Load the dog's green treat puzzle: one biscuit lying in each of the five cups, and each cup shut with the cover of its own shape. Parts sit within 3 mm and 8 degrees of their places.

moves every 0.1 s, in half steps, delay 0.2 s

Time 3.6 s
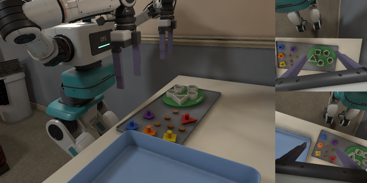C522 R485556418500600500540500592128e423500377 L530554502500600500540500592128e524500576

hold
B500500496
B500500486
B500500473
L499500497 B500500461
R498500499 B500500450
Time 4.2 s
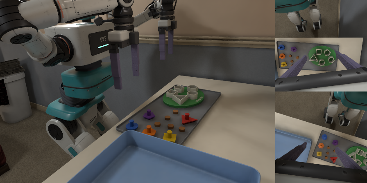C522 R483556417500600500542500591128e421500377 L530554499500600500542500591128e526500574

R498500499 B500500440
B500500433
R498500499 B500500429
B500500427
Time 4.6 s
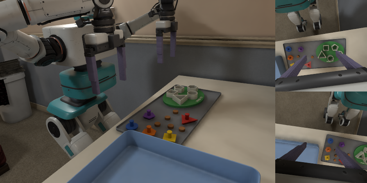C522 R467556407500600500557500582128e401500379 L527554481500600500557500582128e534500557

B500500428
B500500431
B500500436
B500500444
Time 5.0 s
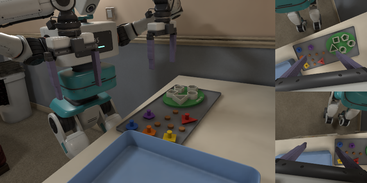C522 R443556399500600500574500568128e373500386 L518554457500600500574500568128e543500530

B500500455
B500500466
R503500499 B500500479
B500500491
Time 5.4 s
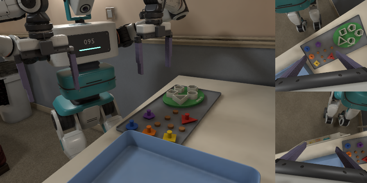C522 R427556397500600500583500556128e352500396 L510554443500600500583500556128e545500509

R502500501 L502500501
hold
hold
hold
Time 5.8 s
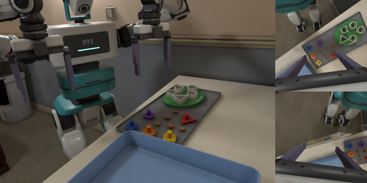C522 R423556397500600500585500553128e348500399 L507554440500600500585500553128e545500504

L512520507500496500460
L527542512500492500460
L542566518500488500460
L551580523500484500500
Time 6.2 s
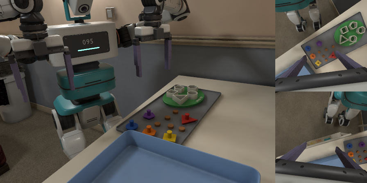C522 R423556397500600500585500553128e349500399 L509557441500600500584500554128e545501505

L557586526500484500500
L558588527500484500460e520538547
L557588526500484500460
L552584526500484500476
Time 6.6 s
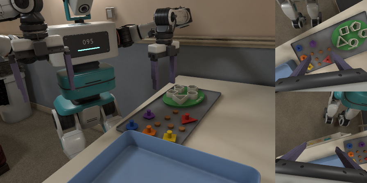C522 R423556397500600500585500553128e349500399 L521575446500600500577500564078e551510513

L541574520500488500500
L529560513499492497500
L515542506
L504524502
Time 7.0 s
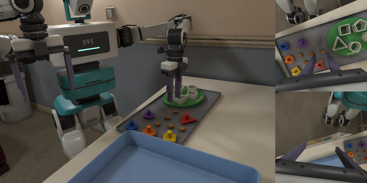C522 R423556397500600500585500553128e349500399 L530591450499600500571501571045e554519521

L502510501500500500500
L500502500
hold
hold
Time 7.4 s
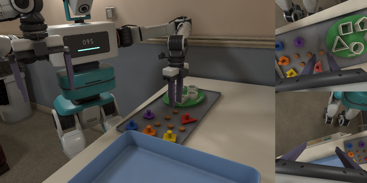C522 R423556397500600500585500553128e349500399 L532598451500600500569500572045e555521523

L500524500
L502546501
L502544501
L501530498
L500516500
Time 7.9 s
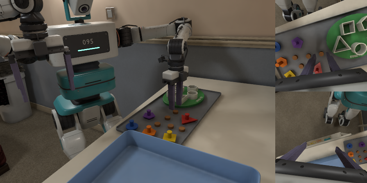C522 R423556397500600500585500553128e349500399 L532603451500600500569500572045e555523522

L502506501500500500477e500496500
L502502501e500496500
L500502500e500498500
hold
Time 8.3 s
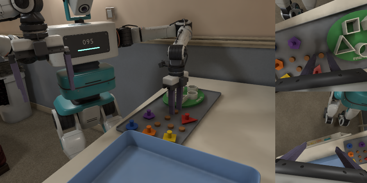C522 R423556397500600500585500553128e349500399 L532607451500600500569500572045e555524521

hold
hold
hold
hold
L500478500
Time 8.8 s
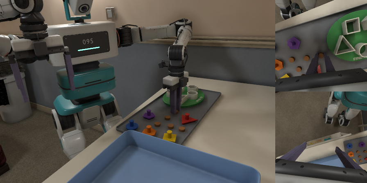C522 R423556397500600500585500553128e349500399 L533607451500600500569500572024e555524521

L502454501
L509434514
L518428530
L532448554
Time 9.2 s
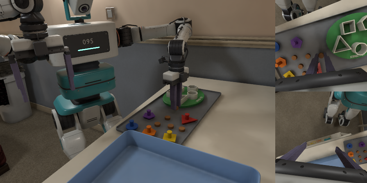C522 R423556397500600500585500553128e349500399 L533602451500600500569500572024e555523522

L546476575
L553492583
L554498586
L554500586
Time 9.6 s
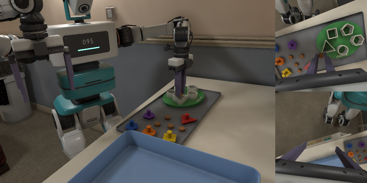C522 R423556397500600500585500553128e348500399 L540591463500600499569500572024e555522537

L554502586
L554502586
L553500583
L549502578
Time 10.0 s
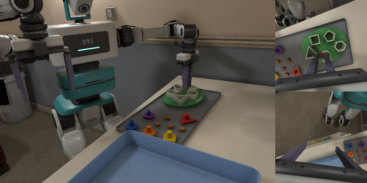C522 R423556397500600500585500553128e348500399 L553591484500600499569501572024e550528557

L544504571e468524547
L532510551e476522532
L520514531
L511514513
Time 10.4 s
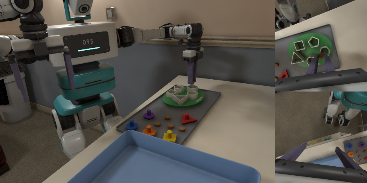C522 R423556397500600500585500553128e349500399 L564592500500600499569501572024e543533571

L503512504
hold
hold
hold
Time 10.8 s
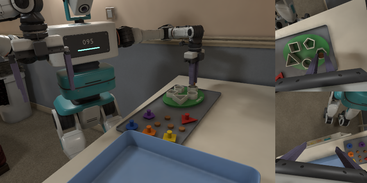C522 R423556397500600500585500553128e349500399 L566594503500600500569500572024e541535574

L500510500
L500520500
L499518502
L499512502500500500508
hold
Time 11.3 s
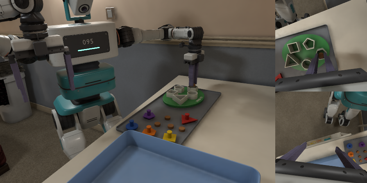C522 R423556397500600500585500553128e349500399 L566597503500600500569500572024e541535574

hold
hold
hold
hold
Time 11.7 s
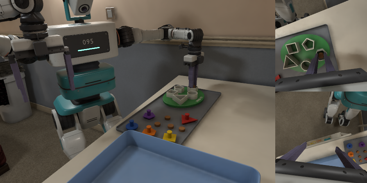C522 R423556397500600500585500553128e349500399 L565598503500600500569500572025e540535574

L499498497500500500513
L494484490
L485472478
L467476451
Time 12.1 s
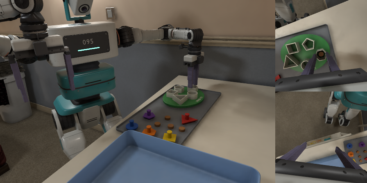C522 R423556397500600500585500553128e349500399 L565598503500600500569500572045e541535574

L451488426
L443496415
L442498414
L442500414
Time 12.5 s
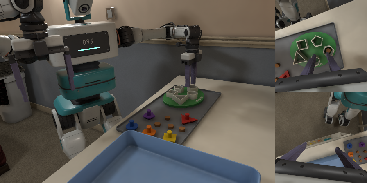C522 R423556397500600500585500553128e349500399 L558593493500600500569500572045e545531566

L443500415e527468417
L443500415e520464411
L442498414e515472408
L442500414e509482403
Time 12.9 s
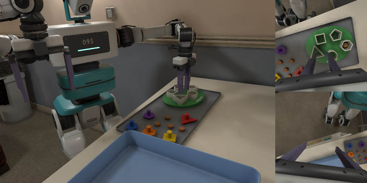C522 R423556397500600500585500553128e349500399 L545593474500600501569499572045e553525548

L443500415e502482403
L443500415e495482404
L446502419e488486407
L455510432
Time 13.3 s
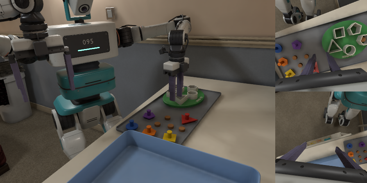C522 R423556397500600500585500553128e349500399 L533593455500600501569499572045e555519526

L466518453
L482520474
L496518491
hold
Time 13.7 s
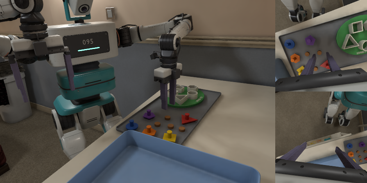C522 R423556397500600500585500553128e349500399 L522595440500600501569499572045e552518508

hold
L499500502
hold
L500504500
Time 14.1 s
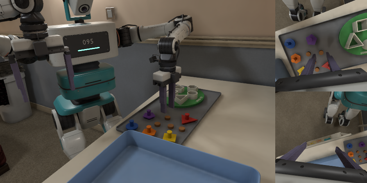C522 R423556397500600500585500553128e349500399 L522598439500600500569500572045e552519507

L500524500
L502544501
L502544501
L500532500
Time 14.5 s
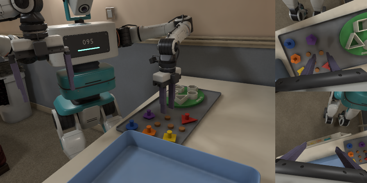C522 R423556397500600500585500553128e349500399 L521600439500600500569500572045e552520507

L500516500
L500506500500500500477
L500502500
L500502500
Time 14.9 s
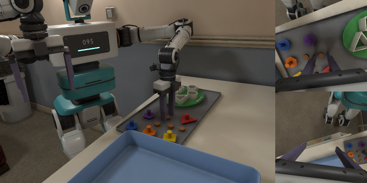C522 R423556397500600500585500553128e349500399 L522607439500600500569500572045e552523506

hold
hold
hold
hold
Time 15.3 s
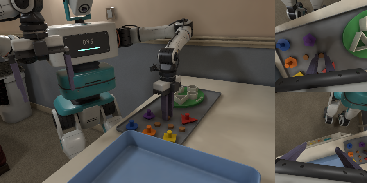C522 R423556397500600500585500553128e349500399 L522608439500600500569500572024e552523506

L500476500
L503448504e501474512
L508430523e504466531
L515426544e508470557
L527450571e513490582
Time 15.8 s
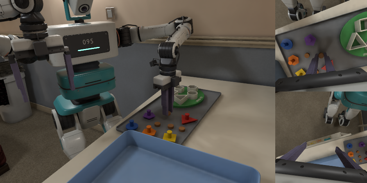C522 R423556397500600500585500553128e349500399 L522602440500600500569500572024e552521507

L537480592e513508602
L539498600e507516610
L538502602
L540502603
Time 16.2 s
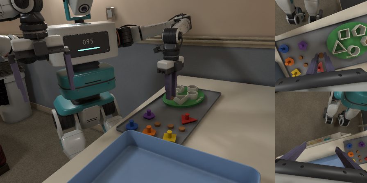C522 R423556397500600500585500553128e349500399 L529591457500600499569500572024e554518525

L540500603
L540500603
L540502603
L540502599
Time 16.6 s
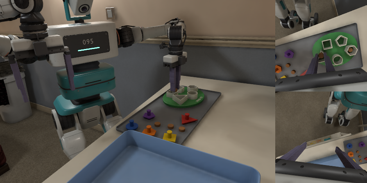C522 R423556397500600500585500553128e349500399 L537591480500600499569501572024e552525551

L538504591
L527510569
L518516546e470528534
L510514524e484516521
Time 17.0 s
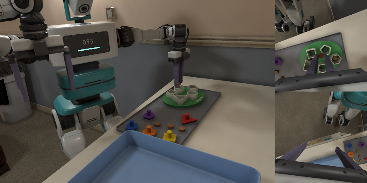C522 R423556397500600500585500553128e349500399 L546592500500600499569501572024e541534573

L503512506
L499508502
hold
hold
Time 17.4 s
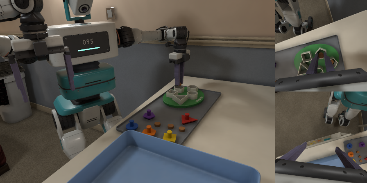C522 R423556397500600500585500553128e349500399 L547595504500600500569500572024e537537578

L500508500
L500518500
L500518500
L500512500500500500508
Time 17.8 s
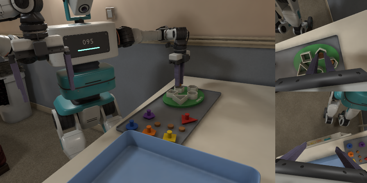C522 R423556397500600500585500553128e349500399 L547596505500600500569500572024e537537578

hold
L500502500
hold
hold
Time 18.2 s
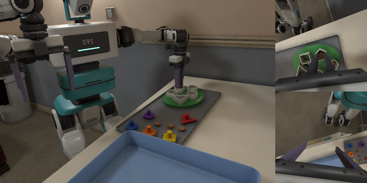C522 R423556397500600500585500553128e349500399 L547598505500600501569500572024e537537578

hold
L498496499500500500513
L497484489
L493472476
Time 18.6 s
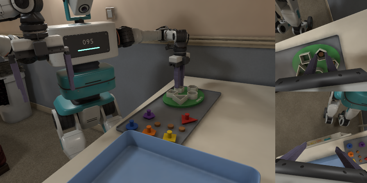C522 R423556397500600500585500553128e349500399 L547598505500600500569500572042e537537578

L485476447
L477486420
L473496406
L471500403
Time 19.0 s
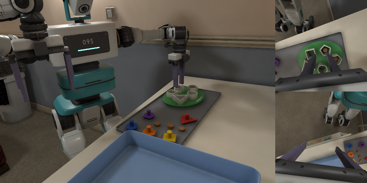C522 R423556397500600500585500553128e349500399 L545594498500600500569500572045e541534573

L471500403
L471500403497500501500e527462399
L472500403e518466399
L472498403e510470401
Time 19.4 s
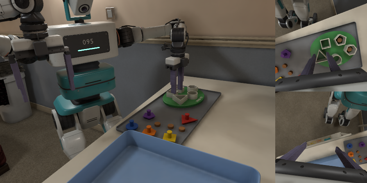C522 R423556397500600500585500553128e349500399 L538593474500600501570499572045e552526550

L471500405
L472500403
L471500403
L472500403
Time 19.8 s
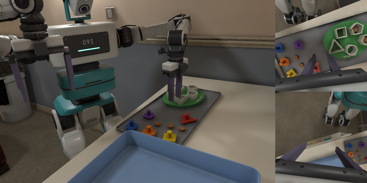C522 R423556397500600500585500553128e349500399 L532593456500600501569499572045e554519527

L473500406
L473502411
L479510425e473498431
L485518447
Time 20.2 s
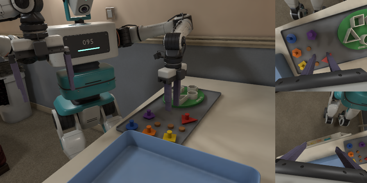C522 R423556397500600500585500553128e349500399 L525593432500600501569500572045e550517504

L495520472
L500518491
L503508499
hold
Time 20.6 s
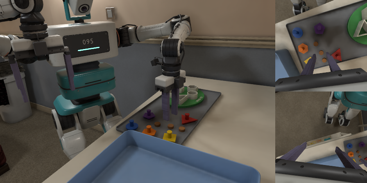C522 R423556397500600500585500553128e349500399 L522597422500600501569500572045e546518492

L502500501
hold
L500504500
L500524500
L502544501
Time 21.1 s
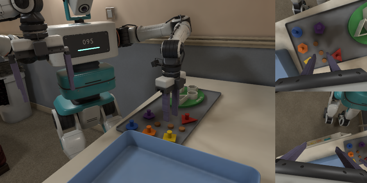C522 R423556397500600500585500553128e349500399 L522598422500600500569500572045e546519493

L502544501
L500532500
L500518500
L500506500500500500477
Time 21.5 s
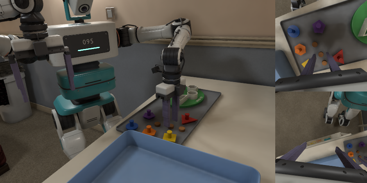C522 R423556397500600500585500553128e349500399 L523605422500600500569500572045e546522492

L500502500
hold
hold
hold
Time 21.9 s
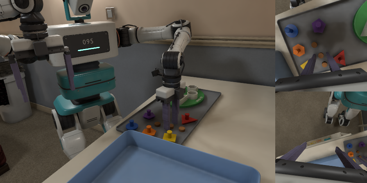C522 R423556397500600500585500553128e349500399 L522607422500600500569500572045e546524492

hold
hold
hold
L500476500
L503448504
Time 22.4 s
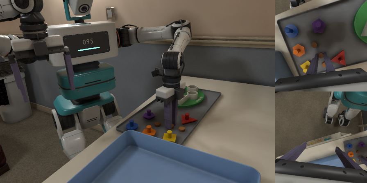C522 R423556397500600500585500553128e349500399 L522608422500600500569500572024e546524492

L512428520e509464530
L526426541e515458549
L541452567
L551482586
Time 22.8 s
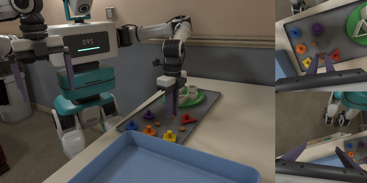C522 R423556397500600500585500553128e349500399 L524596425500600500569500572024e547519495

L556498594
L556500594
L556500594
L557500592
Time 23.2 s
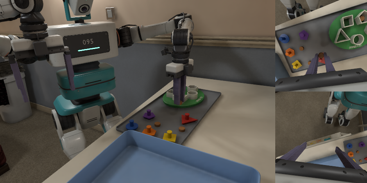C522 R423556397500600500585500553128e349500399 L536591444500600499569500572024e553517514

L559500593e496512600
L556500594
L554502590
L552504585
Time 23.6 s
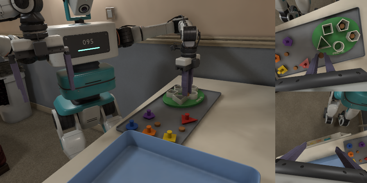C522 R423556397500600500585500553128e349500399 L549591465500600499569501572024e554521537

L540510565
L526514541
L512514520
L504512505
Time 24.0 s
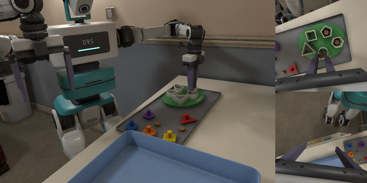C522 R423556397500600500585500553128e349500399 L559593481499600500570501572024e551527555

hold
hold
L500500500
hold
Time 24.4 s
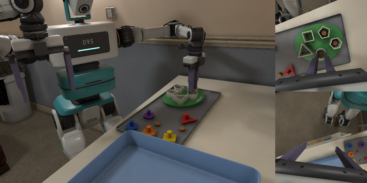C522 R423556397500600500585500553128e349500399 L560595482500600500569500572024e550528557

L500502500
L498514499
L498524499500500500508
L500518500
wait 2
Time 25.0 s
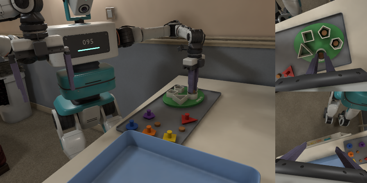C522 R423556397500600500585500553128e349500399 L560598482500600500569500572024e550528557

L498496499500500500513
L493484492
L484472480
L464476458
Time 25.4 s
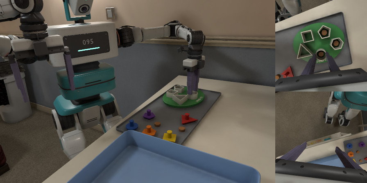C522 R423556397500600500585500553128e349500399 L560598482500600500569500572045e550528557

L443486437
L434496428e517472430
L433498426e514470423
L433500426e510476419
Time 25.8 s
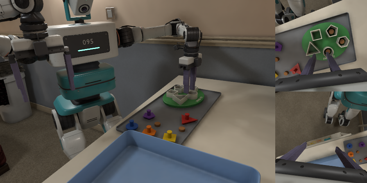C522 R423556397500600500585500553128e349500399 L552593474500600500570500572045e553525548

L432502427e504478416
L433500426
L433498426
L433500426497500501500
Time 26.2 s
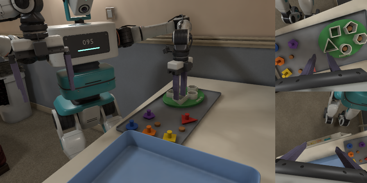C522 R423556397500600500585500553128e349500399 L537593457500600501569499572045e555519529

L433500426
L435500427
L438504430e471490419
L449510443
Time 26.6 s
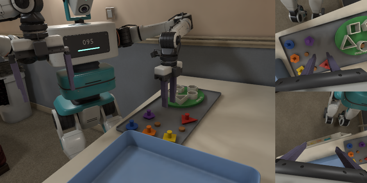C522 R423556397500600500585500553128e349500399 L522593441500600500569500572045e552517509

L464516460
L482520479
L495516493
L501510498
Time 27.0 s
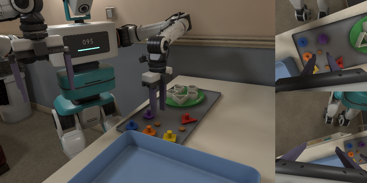C522 R423556397500600500585500553128e349500399 L510595428500600501569500572045e546516493

hold
hold
hold
L499524502
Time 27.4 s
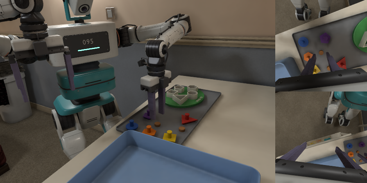C522 R423556397500600500585500553128e349500399 L510598427500600500569500572045e545517492

L500546500
L502544501
L500530500
L500516500
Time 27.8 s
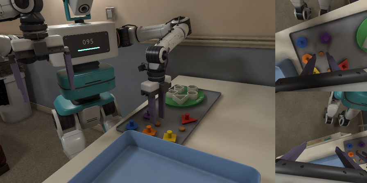C522 R423556397500600500585500553128e349500399 L510604427500600500569500572045e545520492

L500506500500500500477
L500502500
L500502500
hold
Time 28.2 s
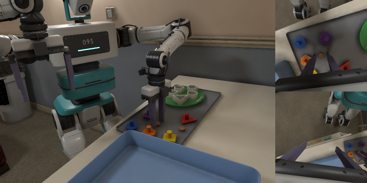C522 R423556397500600500585500553128e349500399 L510607427500600500569500572045e546522491

hold
hold
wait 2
L500476500
L501450503e500470509
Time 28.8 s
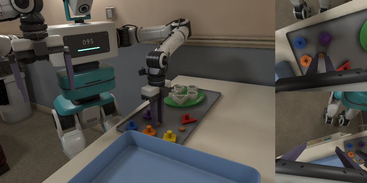C522 R423556397500600500585500553128e349500399 L510607427500600500569500572024e546522491

L507430520e506460526
L517426541
L528450567
L536480590
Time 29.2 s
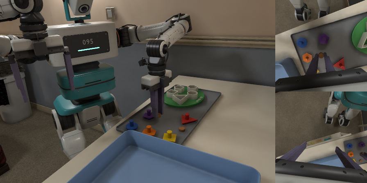C522 R423556397500600500585500553128e349500399 L511596430500600500569500572024e546517494

L540496599
L542500600
L542502600e512514609
L541502601e503516613
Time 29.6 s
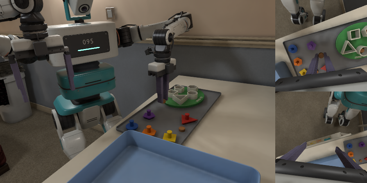C522 R423556397500600500585500553128e349500399 L519591450500600499569501572024e553516514

L541502601
L540502599
L539502596
L537504588
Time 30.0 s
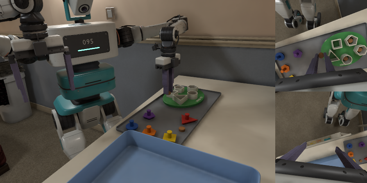C522 R423556397500600500585500553128e349500399 L528591472500600499569501572024e554521540

L528510567
L518516543
L509516521
L503512506
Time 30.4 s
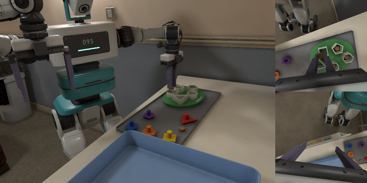C522 R423556397500600500585500553128e349500399 L535592488500600499569501572024e548529562

hold
hold
L500502500
hold
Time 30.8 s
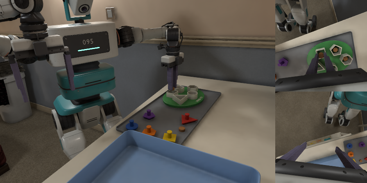C522 R423556397500600500585500553128e349500399 L536594490500600500569500572024e546531565

L500500500
hold
L500506500
L500520500
L500522500500500500508
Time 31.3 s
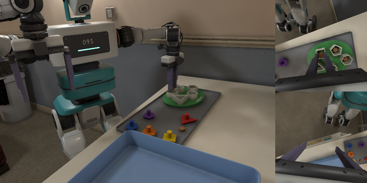C522 R423556397500600500585500553128e349500399 L536595490500600500569500572024e547531564

hold
L500502500
hold
hold
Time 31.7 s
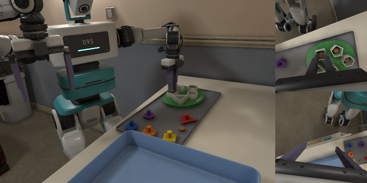C522 R423556397500600500585500553128e349500399 L536598490500600500569500572031e547531564

hold
L500490496500498500505
L499476486
L498472461500496500500
L498482428500490500500
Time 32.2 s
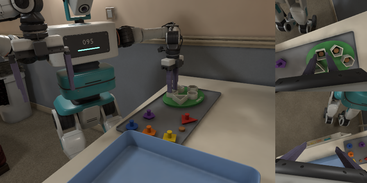C522 R423556397500600500585500553128e349500399 L536597490500600500569500572037e547531564

L497492408500486500500e532456399
L497498401500486500500
L497498401498486499500
L495500400498486499500
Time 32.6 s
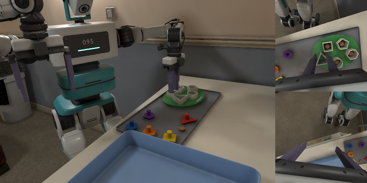C522 R423556397500600500585500553128e349500399 L535593476500600500564500577037e552524548

L497500401498486499500
L497500401497486501500
L498500399497486501500
L497502401498486499500e480490405
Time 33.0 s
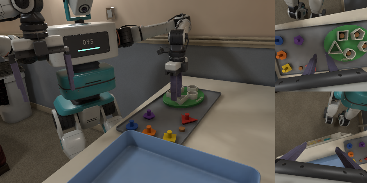C522 R423556397500600500585500553128e349500399 L534593456500600501557499582037e554518525

L497502401498486499500e475494407
L497500403498486499500e470500411
L498506415498490499500e470506425
L499516434498494499500e474510443
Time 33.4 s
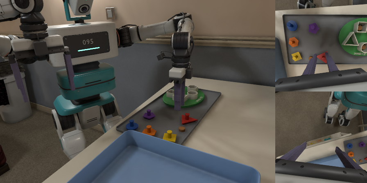C522 R423556397500600500585500553128e349500399 L533593431500600501546499589037e550516503

L499520459497496501500
L501518482
L502512496
hold
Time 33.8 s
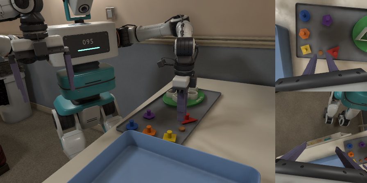C522 R423556397500600500585500553128e349500399 L532596417499600501540499591037e544518490

L502502501
hold
hold
L500524500
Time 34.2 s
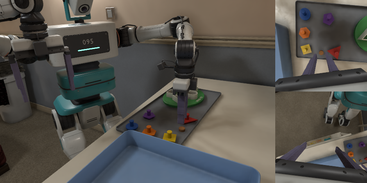C522 R423556397500600500585500553128e349500399 L532598416499600500540500592037e544519489

L500546500
L502546501
L502532501
L500518500
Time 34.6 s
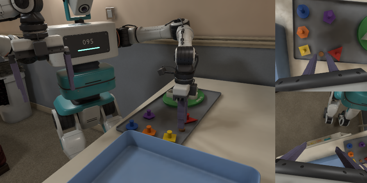C522 R423556397500600500585500553128e349500399 L532604416499600500540500592037e544522489

L500508500500500500486
L500502500
hold
hold
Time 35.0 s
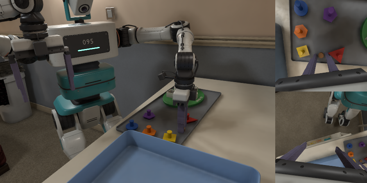C522 R423556397500600500585500553128e349500399 L532607416499600500540500591037e544524489

hold
L500500500500500500497
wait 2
L500476500
L500450504e501470507
L504430522
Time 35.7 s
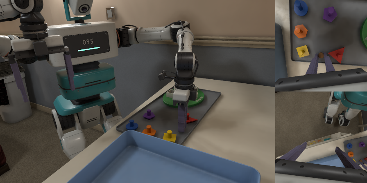C522 R423556397500600500585500553128e349500399 L532607416500600500540500591024e544524489

L508426548
L514450576
L516480597
L518496605
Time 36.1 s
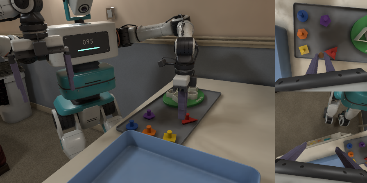C522 R423556397500600500585500553128e349500399 L533594421500600500540500592024e547517495

L517500607e522502603
L517502609e514504605
L518502610
L518502605
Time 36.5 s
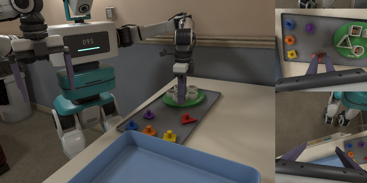C522 R423556397500600500585500553128e349500399 L537591444500600499540501591024e553517517

L517504595
L513510573503500499500
L508516548
L503518524
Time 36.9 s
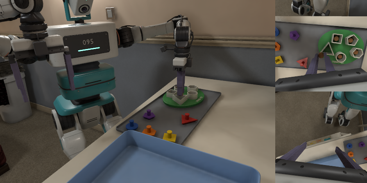C522 R423556397500600500585500553128e349500399 L541591464500600499540501591024e554521541

L501514507
hold
hold
L500500500
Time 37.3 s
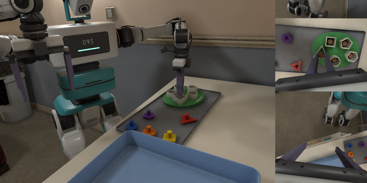C522 R423556397500600500585500553128e349500399 L542594473500600500540500591024e553524547

hold
L500502500
L500514500
L502524501500500500508
L502516501
L500506500
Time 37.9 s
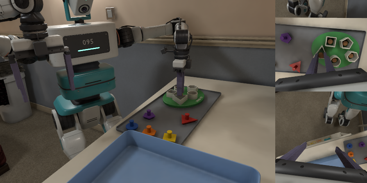C522 R423556397500600500585500553128e349500399 L542596473500600500540500591024e553524547

hold
L500500500
hold
L500496500500500500508
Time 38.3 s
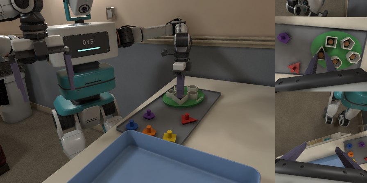C522 R423556397500600500585500553128e349500399 L542598473500600500540500591032e553525547

L497482494
L489468483
L469470456e508472452
L453484432
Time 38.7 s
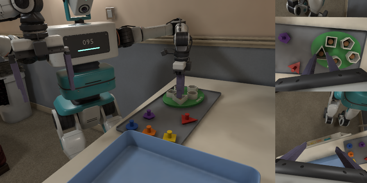C522 R423556397500600500585500553128e349500399 L542597472500600500540500591040e553524547

L445494421
L442498417
L442500417
L442500417e485478406
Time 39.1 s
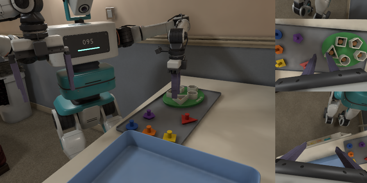C522 R423556397500600500585500553128e349500399 L533592459500600501540499591040e554518531

L443500420
L444500418
L444500418
L444500418
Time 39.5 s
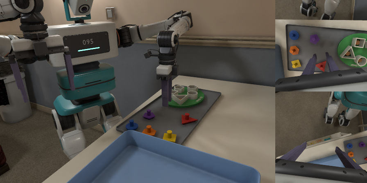C522 R423556397500600500585500553128e349500399 L520592441500600501540499592040e551514508

L443500420
L446502423e454498425
L456510438e458502439
L472518455e472512460
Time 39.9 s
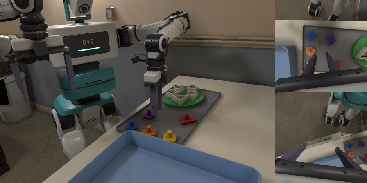C522 R423556397500600500585500553128e349500399 L509592425500600501540499592040e542515488

L485520476e487512482
L496516491e497508494
L501510498e502504501
hold
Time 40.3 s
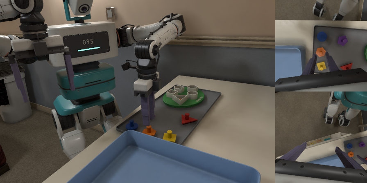C522 R423556397500600500585500553128e349500399 L500595413500600501540499592040e535516478

hold
hold
L500520500
L500540500
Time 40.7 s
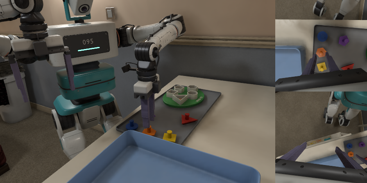C522 R423556397500600500585500553128e349500399 L500597412500600500540500591040e535517478

L502540501
L501526503
L500514500
L500506500500500500472
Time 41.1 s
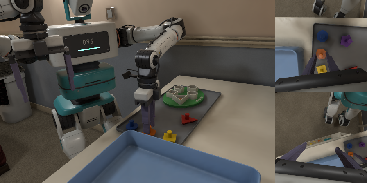C522 R423556397500600500585500553128e349500399 L500604413500600500540500591040e535520477

L500502500
L500502500
hold
hold
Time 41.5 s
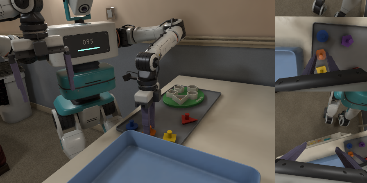C522 R423556397500600500585500553128e349500399 L500605413500600500540500591040e535521477

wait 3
L500500500500500500492
hold
hold
L500476500
L501450503
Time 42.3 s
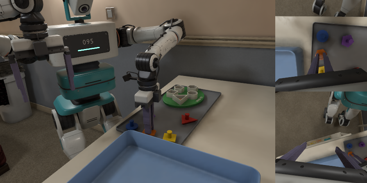C522 R423556397500600500585500553128e349500399 L500605413500600500540500591017e535521477

L511430517500502500500e510458524
L524426536500504500500
L542450557500506500500
L554480577502506501500
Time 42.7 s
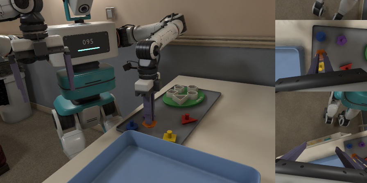C522 R423556397500600500585500553128e349500399 L502593415500600500541500591017e536516479

L561496585502508501500
L561500585502508501500e543504593
L560500587503508499500e534502593
L560500587503508499500e528506597
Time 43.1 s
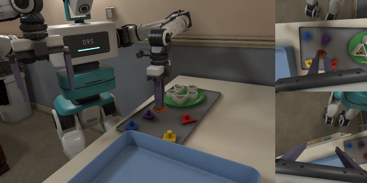C522 R423556397500600500585500553128e349500399 L512589429500600499546501589017e546513497

L563502586503508499500
L561500585503508499500
L560500587503508499500
L561500585500508500500
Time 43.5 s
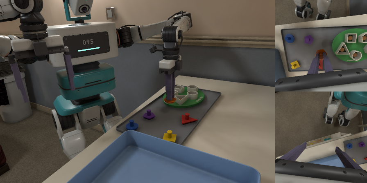C522 R423556397500600500585500553128e349501399 L528589451500600500552501586017e553515519

L561500585500508500500
L561500585503508499500
L561500585503508499500
L561500585501508498500
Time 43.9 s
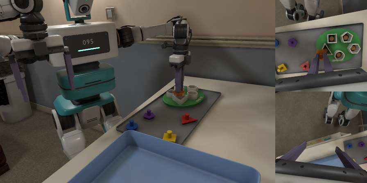C522 R423556397500600500585500553128e349500399 L541589470499600499557501582017e554522542

L563500586501508498500
L561500585503508499500
L558502579503508499500
L551506570503508499500
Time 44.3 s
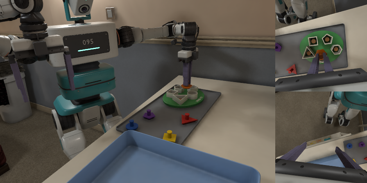C522 R423556397500600500585500553128e349501399 L555589489500600499562501578017e548529562

L538510552501504498500
L522514530
L509514512
L503510504
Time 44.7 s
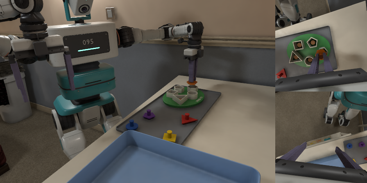C522 R423556397500600500585500553128e349500399 L565591502500600499566501575017e542534573

hold
hold
hold
L501506498
L501512498
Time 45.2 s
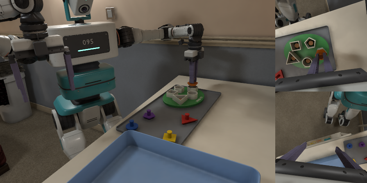C522 R423556397500600500585500553128e349500399 L566592503500600500566500575017e541535574

L501514498
L500516500e498506499
L500514500e498510499
L501512498
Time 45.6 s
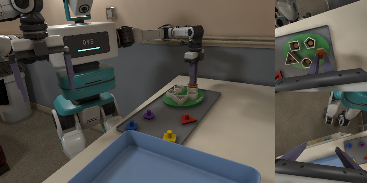C522 R423556397500600500585500553128e349500399 L566595503500600500566500575017e541534574

hold
hold
hold
L499502502500500500521
hold
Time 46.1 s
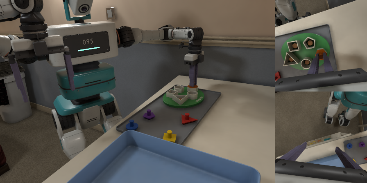C522 R423556397500600500585500553128e349500399 L566597503500600500566500575017e541536574

hold
hold
hold
hold
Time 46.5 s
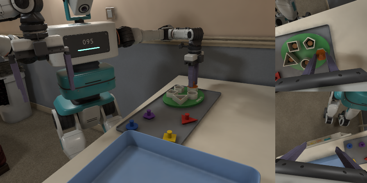C522 R423556397500600500585500553128e349500399 L566597503500600500566500575038e541536574

L500488500
L500466500
L489448487
L469438470
L450448453
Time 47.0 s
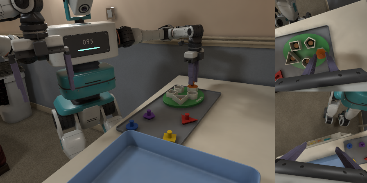C522 R423556397500600500585500553128e349500399 L565592503500600500566500576038e541536574

L435476440
L427496433
L424500430
L424500430
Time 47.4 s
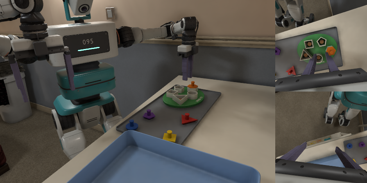C522 R423556397500600500585500553128e349500399 L553584492501600500566499575038e545531567

L424500430
L424500430e521460423
L424500430e515458413
L424500430e510464405
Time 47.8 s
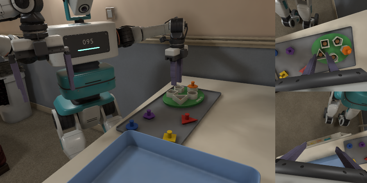C522 R423556397500600500585500553128e349500399 L536584476501600500566499576038e552524551

L424500430e503466402
L424500430e495466400
L424500430
L429510433
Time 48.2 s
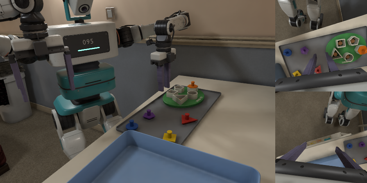C522 R423556397500600500585500553128e349500399 L519584461501600501566499576038e554515530

L434528437
L451542451
L477552476
L495550493
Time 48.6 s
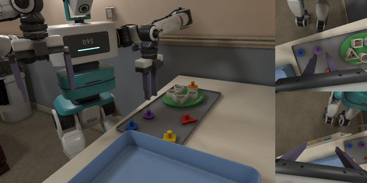C522 R423556397500600500585500553128e349500399 L504588447501600501566499575038e550511507

L499534497
L501516498
hold
hold
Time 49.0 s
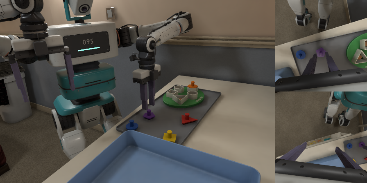C522 R423556397500600500585500553128e349500399 L502597445500600500566500576038e549515502

L500500500
hold
L500512500e500496500
L500530500
L500538500
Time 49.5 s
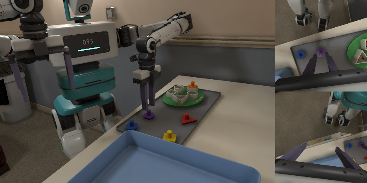C522 R423556397500600500585500553128e349500399 L502597445500600500566500575038e549516502

L502532501
L502520501
L500510500
L500504500500500500474
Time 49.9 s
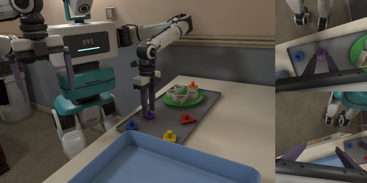C522 R423556397500600500585500553128e349500399 L502604445500600500566500575038e549518501

L500502500
L500502500
hold
hold
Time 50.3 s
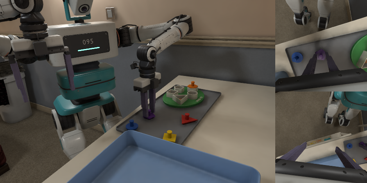C522 R423556397500600500585500553128e349500399 L502605445500600500566500575038e549519500

hold
hold
L500500500500500500492
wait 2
L500478500
L502452501
L510432515500498500500
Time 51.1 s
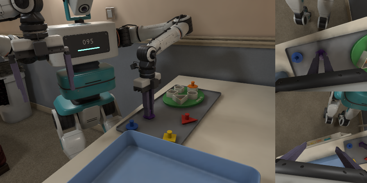C522 R423556397500600500585500553128e349500399 L502605445500600500566500575017e549519500

L523426533500494500500
L540448556502492501500
L556478573502490501500e518500598
L563496581502488501500
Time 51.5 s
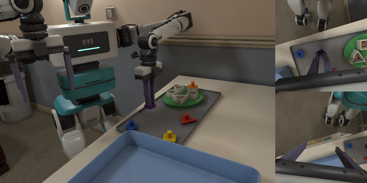C522 R423556397500600500585500553128e349500399 L505592448500600499564500577017e551514508

L562500583502488501500
L562500583501488498500
L562500583501488498500
L563502586503488499500
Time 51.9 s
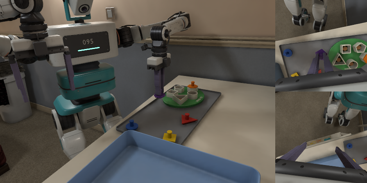C522 R423556397500600500585500553128e349500399 L518589466499600499557501582017e554517532

L564502584503488499500
L565502582503488499500
L563500581503488499500
L560502578502488496500
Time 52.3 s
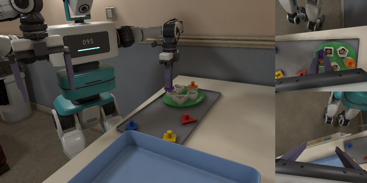C522 R423556397500600500585500553128e348500399 L532589484499600499549501587017e550527558

L553506570502490496500e457540559
L537512549503494499500
L522516527
L511514513
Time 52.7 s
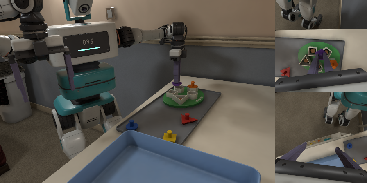C522 R423556397500600500585500553128e349500399 L544589501500600499542501591017e540536575

L503510504
hold
hold
hold
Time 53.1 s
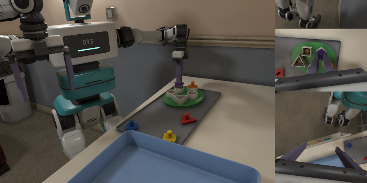C522 R423556397500600500585500553128e349500399 L547592504500600500541500591017e537538578

L501504498
L503510499
L502514501
L500516500
L498514499
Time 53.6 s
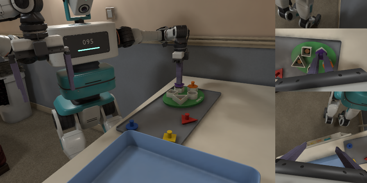C522 R423556397500600500585500553128e349500399 L547594504500600500541500591017e537538578

L500512500
hold
hold
hold
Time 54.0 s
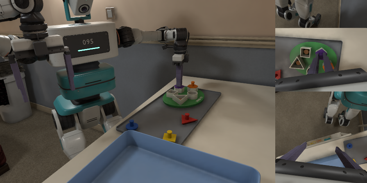C522 R423556397500600500585500553128e349500399 L547597504500600500541500591017e537538578

L500500500500500500521
hold
hold
hold
L500488500
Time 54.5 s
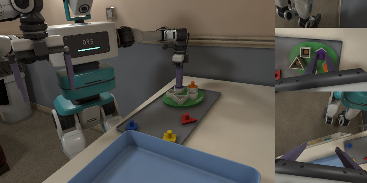C522 R423556397500600500585500553128e349500399 L547597504500600500541500591038e537538578

L498466499
L488450484
L469446461
L451458440
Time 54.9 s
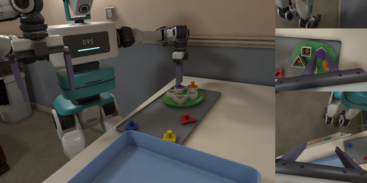C522 R423556397500600500585500553128e349500399 L547592504500600500541500591038e537538578

L440480425
L436496420
L434502419e538448407
L435502418e532448399
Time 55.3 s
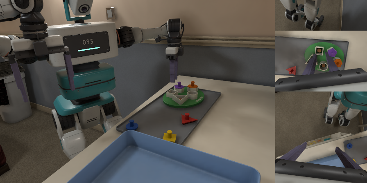C522 R423556397500600500585500553128e349500399 L536584490501600500541499591038e546530565

L435500418e523450394
L435502418e513456391
L435500418e503460388
L435500418e493464387
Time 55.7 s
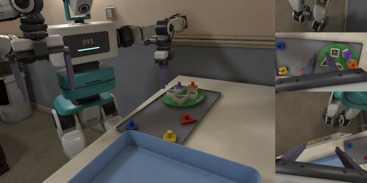C522 R423556397500600500585500553128e349500399 L521585472501600501541499591038e553519542

L434500415
L436500416
L436500416
L435502418
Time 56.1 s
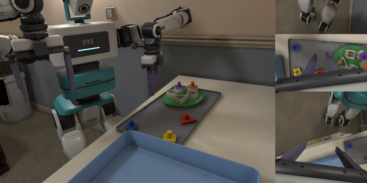C522 R423556397500600500585500553128e349500399 L507585454501600501541499591038e552510516

L436500416
L438506417e452494413
L441520420e447500417
L453536439
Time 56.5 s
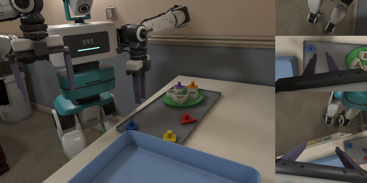C522 R423556397500600500585500553128e349500399 L492585436500600501541499591038e543508493

L475550466
L493548487
L500534496
L502518496
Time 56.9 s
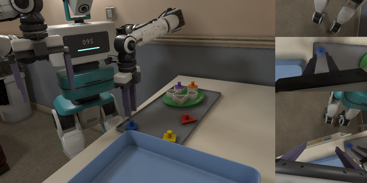C522 R423556397500600500585500553128e349500399 L483593426500600501541499591038e534511479

L501506498
hold
hold
L501520498
L501540498
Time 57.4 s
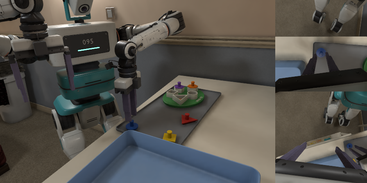C522 R423556397500600500585500553128e349500399 L483597425500600500541500591038e534513478

L500540500
L501526498
L500514500
L500506500500500500474
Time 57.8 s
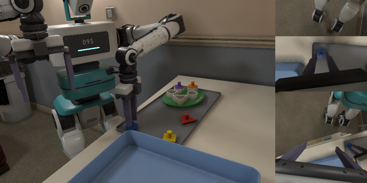C522 R423556397500600500585500553128e349500399 L483603425500600500541500591038e534517477

L500502500
L500502500
hold
hold
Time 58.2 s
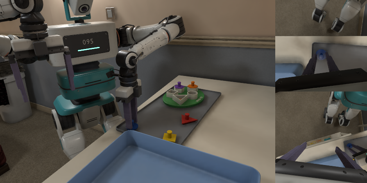C522 R423556397500600500585500553128e349500399 L483605425500600500541500591038e534518476

hold
hold
L500500500500500500492
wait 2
L500478500
L504454502e502472510
L515434510e511458526
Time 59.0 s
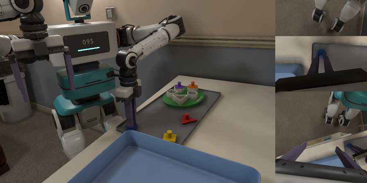C522 R423556397500600500585500553128e349500399 L483605425500600500541500591017e534518476

L529426522
L552448542
L571478554
L581494561
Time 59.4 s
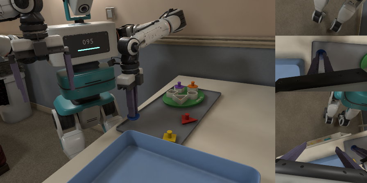C522 R423556397500600500585500553128e349500399 L487592427500600500541500591017e537510482

L582500562
L580500563e536506590
L581500561e530506593
L581500561e523514592
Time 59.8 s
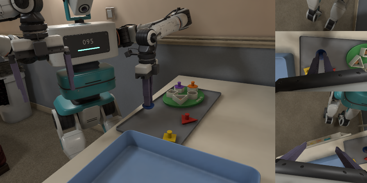C522 R423556397500600500585500553128e349500399 L504589440499600499541501591017e548511501

L581500561e519522592
L581500561e513524591
L580500563e505520589
L581500561
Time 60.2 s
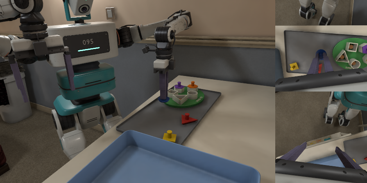C522 R423556397500600500585500553128e348500399 L522589454499600499541501591017e554515522

L581500561
L582500562
L581500561
L573502558
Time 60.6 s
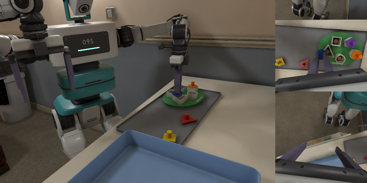C522 R423556397500600500585500553128e348500399 L540589467499600500541501591017e554520542

L565506548
L546512534
L526514519
L511512508
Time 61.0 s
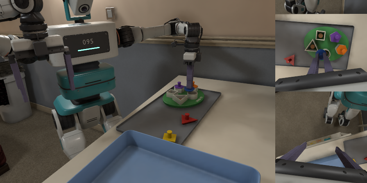C522 R423556397500600500585500553128e349500399 L556590480499600500541501591017e551526555

L504510502
hold
hold
hold
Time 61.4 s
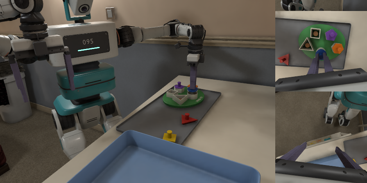C522 R423556397500600500585500553128e349500399 L560592483500600500541500591017e550527557

L498504499
L499510497
L501514498
L500514500
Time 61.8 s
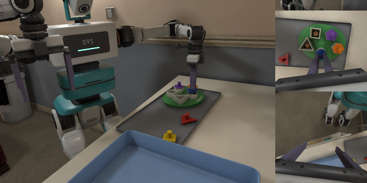C522 R423556397500600500585500553128e349500399 L560593482500600500541500591017e550527557

L500514500
L500512500
hold
hold
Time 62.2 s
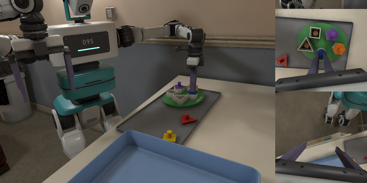C522 R423556397500600500585500553128e349500399 L560596482500600500541500591017e550528557

L500502500500500500521
hold
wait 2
L500500500
hold
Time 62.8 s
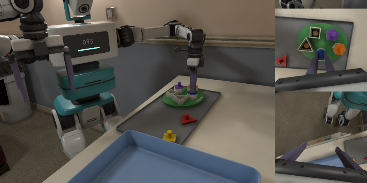C522 R423556397500600500585500553128e349500399 L560597482500600500541500591034e550528557

L500496500
L500476500
L497454494
L486442472
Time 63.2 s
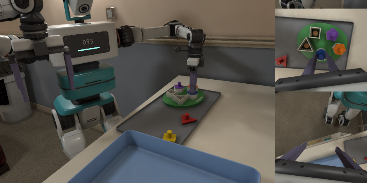C522 R423556397500600500585500553128e349500399 L560597482500600500541500591038e550528557

L473442445e515462447
L462464423e517456425
L454488412e515462413
L452500408e511470408
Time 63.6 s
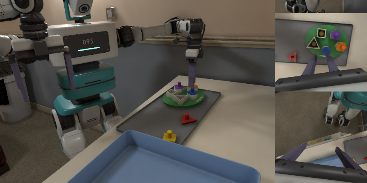C522 R423556397500600500585500553128e349500399 L556584474500600500541500591038e552523551

L451502406e504474407
L451500406e497478403
L451500406e490478404
L452500404
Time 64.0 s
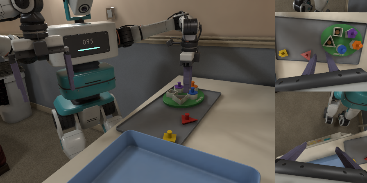C522 R423556397500600500585500553128e349500399 L545584453500600501541499591038e554516530

L453500406
L453500406
L451500406
L451500406e458498409
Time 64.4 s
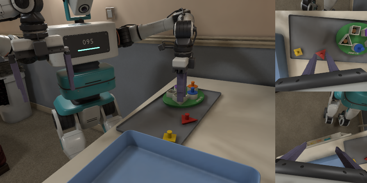C522 R423556397500600500585500553128e349500399 L534584432500600501541499591038e550512508

L453502406e451496414
L457516411
L462532423
L476548451
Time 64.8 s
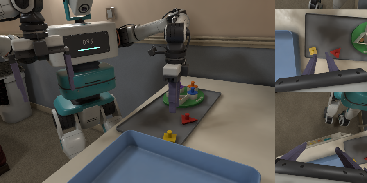C522 R423556397500600500585500553128e349500399 L523584411500600501541499591038e540512486

L491556479
L501544494
L503526499
L502512501
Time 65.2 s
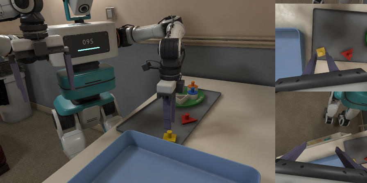C522 R423556397500600500585500553128e349500399 L518595402500600501541499591038e533518475

hold
hold
hold
L500520500
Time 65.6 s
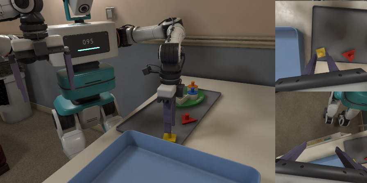C522 R423556397500600500585500553128e349500399 L518597402500600500541500591038e533520475

L500538500
L500538500
L500526500e497504496
L500514500
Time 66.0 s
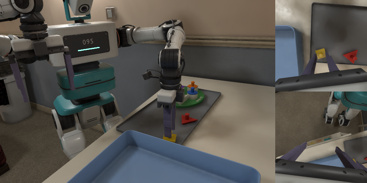C522 R423556397500600500585500553128e349500399 L518602402500600500541500591038e533522475

L500504500500500500474
hold
L500502500
hold
hold
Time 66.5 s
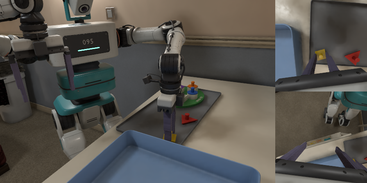C522 R423556397500600500585500553128e349500399 L518605402500600500541500591038e533523474

hold
hold
L500500500500500500492
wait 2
L500476500
L501450503
L505430521500504500500
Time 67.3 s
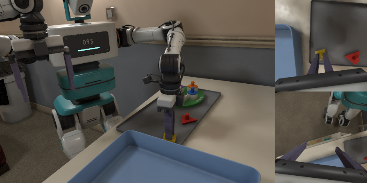C522 R423556397500600500585500553128e349500399 L518605402500600500541500591017e533523474

L509426543500506500500
L514450571500510500500
L520480595502512501500e552480585
L521496604502514501500e550486593
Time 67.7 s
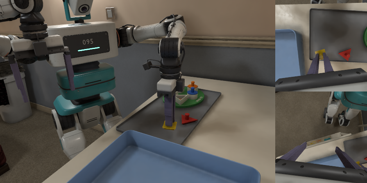C522 R423556397500600500585500553128e349500399 L519592407500600499543500590017e537516480

L520500606502514501500e543494593
L518502605502514501500e538502595
L520502606504514502500e530506596
L522502607504514500500
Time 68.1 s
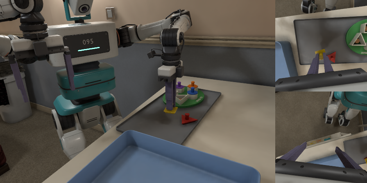C522 R423556397500600500585500553128e349500399 L524589429501600499552501585017e548513500

L520502606503514499500
L520500606502514501500
L521500604502514501500
L521502604502514501500
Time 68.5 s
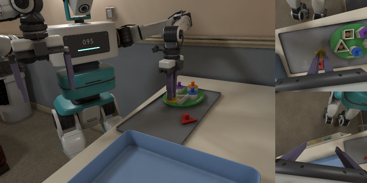C522 R423556397500600500585500553128e348500399 L528589452500600499561501579017e554515523

L521502604503514499500
L520502599503512499500
L518506589504510500500
L513512564504508500500
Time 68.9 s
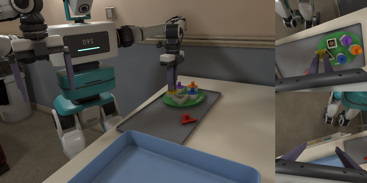C522 R423556397500600500585500553128e348500399 L533589475500600498569501572017e552523549

L509516539
L504514518
L502510505
hold
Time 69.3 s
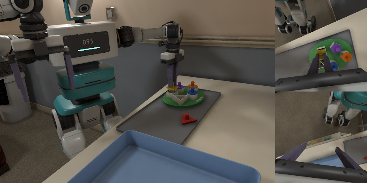C522 R423556397500600500585500553128e349500399 L535591489500600500573500568017e547530563

L500502500
hold
hold
L500506500
L500510500500498500500
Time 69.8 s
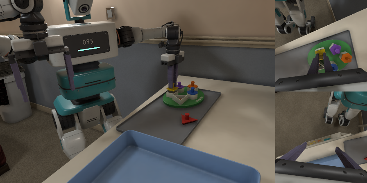C522 R423556397500600500585500553128e349500399 L536592490500600500573500568017e547530564

L498514499
L500516500
L500514500
L500512500
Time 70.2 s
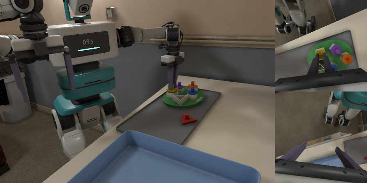C522 R423556397500600500585500553128e349500399 L536594490500600500573500569017e547530564

hold
hold
L500502500500500500521
hold
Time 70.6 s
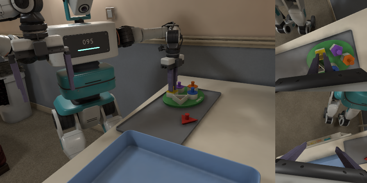C522 R423556397500600500585500553128e349500399 L536597490500600500573500569017e547531564

hold
hold
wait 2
L500496500
L501476498
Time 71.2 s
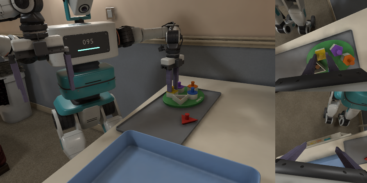C522 R423556397500600500585500553128e349500399 L536597490500600500573500569038e547531564

L500456491
L503452461
L507458427
L510476405e530448405
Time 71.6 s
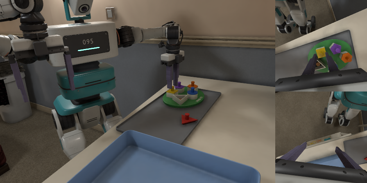C522 R423556397500600500585500553128e349500399 L536591488500600500573500569038e547530563

L509492398
L512498397
L510502396
L511502395
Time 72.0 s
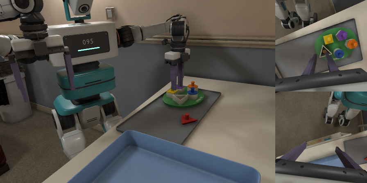C522 R423556397500600500585500553128e349500399 L538586467500600501573499569038e553520543

L511504395e493480403
L510510396e487484407
L510520405
L507538436
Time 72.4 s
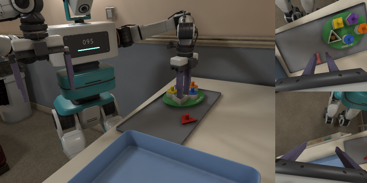C522 R423556397500600500585500553128e349500399 L540586444500600501573499569038e553515520

L506550467
L504542488
L501526498
L499512502
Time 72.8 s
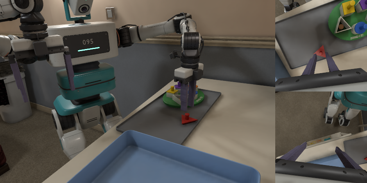C522 R423556397500600500585500553128e349500399 L541595432500600501573499569038e551517506

hold
hold
L501520498
L501538498
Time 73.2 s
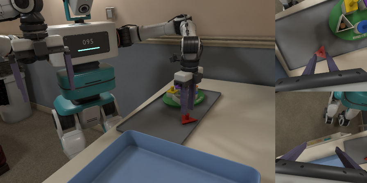C522 R423556397500600500585500553128e349500399 L541597432500600501573500569038e551518505

L500538500
L499526502
L499514502
L500506500500500500474
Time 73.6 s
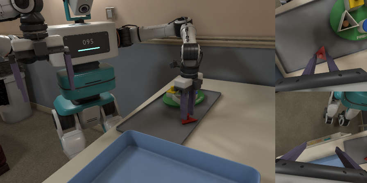C522 R423556397500600500585500553128e349500399 L541604432500600500573500569038e551521505

L501502498
L500502500
hold
hold
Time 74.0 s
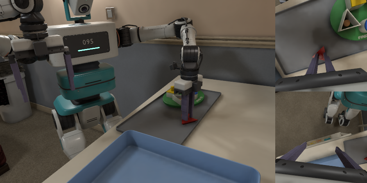C522 R423556397500600500585500553128e349500399 L541605432500600501573500569024e551522505

hold
L500500500500500500492
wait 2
L500480500
L501456503e500478509
L501434514500494500500e501466523
L501428532500486500500e504466539
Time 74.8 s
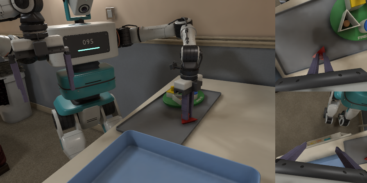C522 R423556397500600500585500553128e349500399 L541604432500600500573500569017e551521505

L500448555500476500500
L500476572502470501500
L502492581502468501500
L502498581502466501500
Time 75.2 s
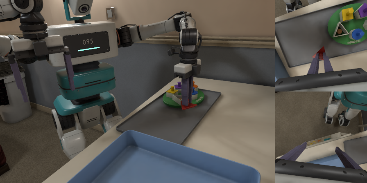C522 R423556397500600500585500553128e349500399 L541590439501600499565500576017e552515513

L502500581502466501500
L503500579502468501500
L502504576502468501500
L502508569500472500500
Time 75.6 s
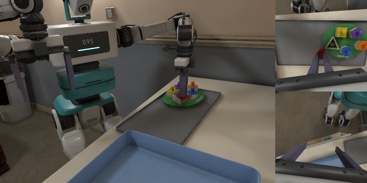C522 R423556397500600500585500553128e349500399 L542589457500600500544500590017e554517531

L501512548500482500500
L499514527502492501500
L499512511
L501508503
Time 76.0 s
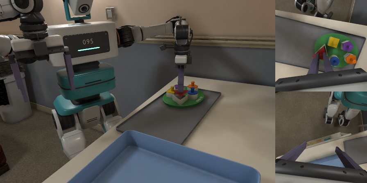C522 R423556397500600500585500553128e349500399 L542590471500600499525501597017e553522546

hold
L501502498
hold
L500500500
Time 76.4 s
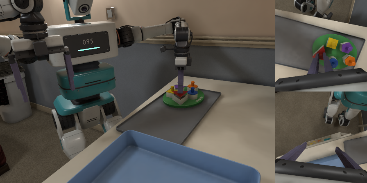C522 R423556397500600500585500553128e349500399 L542592473500600500524500597017e553523547

hold
L500504500
L500510500
L500514500
L500514500
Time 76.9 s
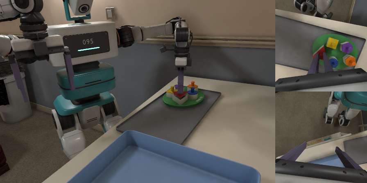C522 R423556397500600500585500553128e349500399 L542593473500600500524500597017e553523547

L500514500
L500512500
hold
hold
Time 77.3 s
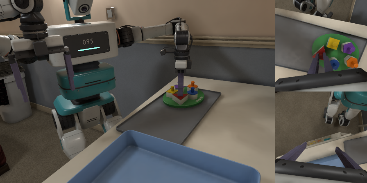C522 R423556397500600500585500553128e349500399 L542596473500600500524500597017e553524547

L499502502500500500521
hold
hold
hold
L500496500
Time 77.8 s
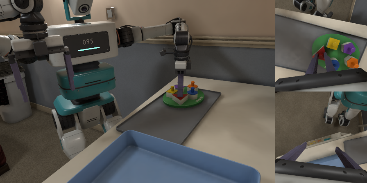C522 R423556397500600500585500553128e349500399 L542597473500600500524500597036e553524547

L500476500e498488499
L502452501
L504426509
L505412525500500500540
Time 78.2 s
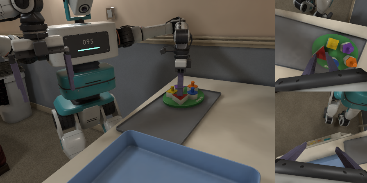C522 R423556397500600500585500553128e349500399 L542595473500600500524500597038e553523547

L508420548500500500540
L513440568502500501540
L512460566502500501540
L509474550502500501540
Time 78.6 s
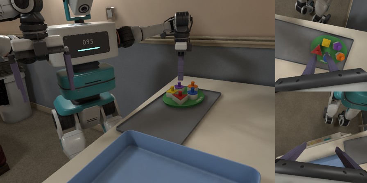C522 R423556397500600500585500553128e349500399 L544576481500600499524501597044e551522553

L505484532502500501540
L504492518503500499540
L502498508501500498540
L501500503500500500540
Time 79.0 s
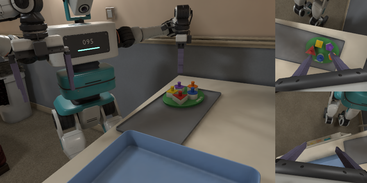C522 R423556397500600500585500553128e349500399 L546571490499600499524501597078e548527562

L500500500500500500533
hold
hold
hold
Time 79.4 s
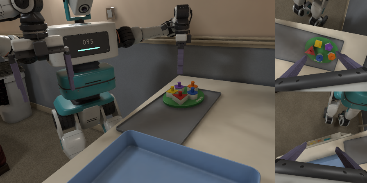C522 R423556397500600500585500553128e349500399 L546570491500600500524500597128e547527562

hold
hold
hold
hold
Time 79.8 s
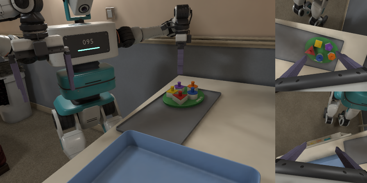C522 R423556397500600500585500553128e349500399 L546570491500600500524500597128e547527562

hold
hold
hold
hold
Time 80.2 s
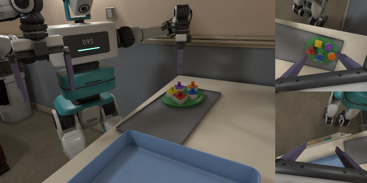C522 R423556397500600500585500553128e349500399 L546570491500600500524500597128e547527562

done
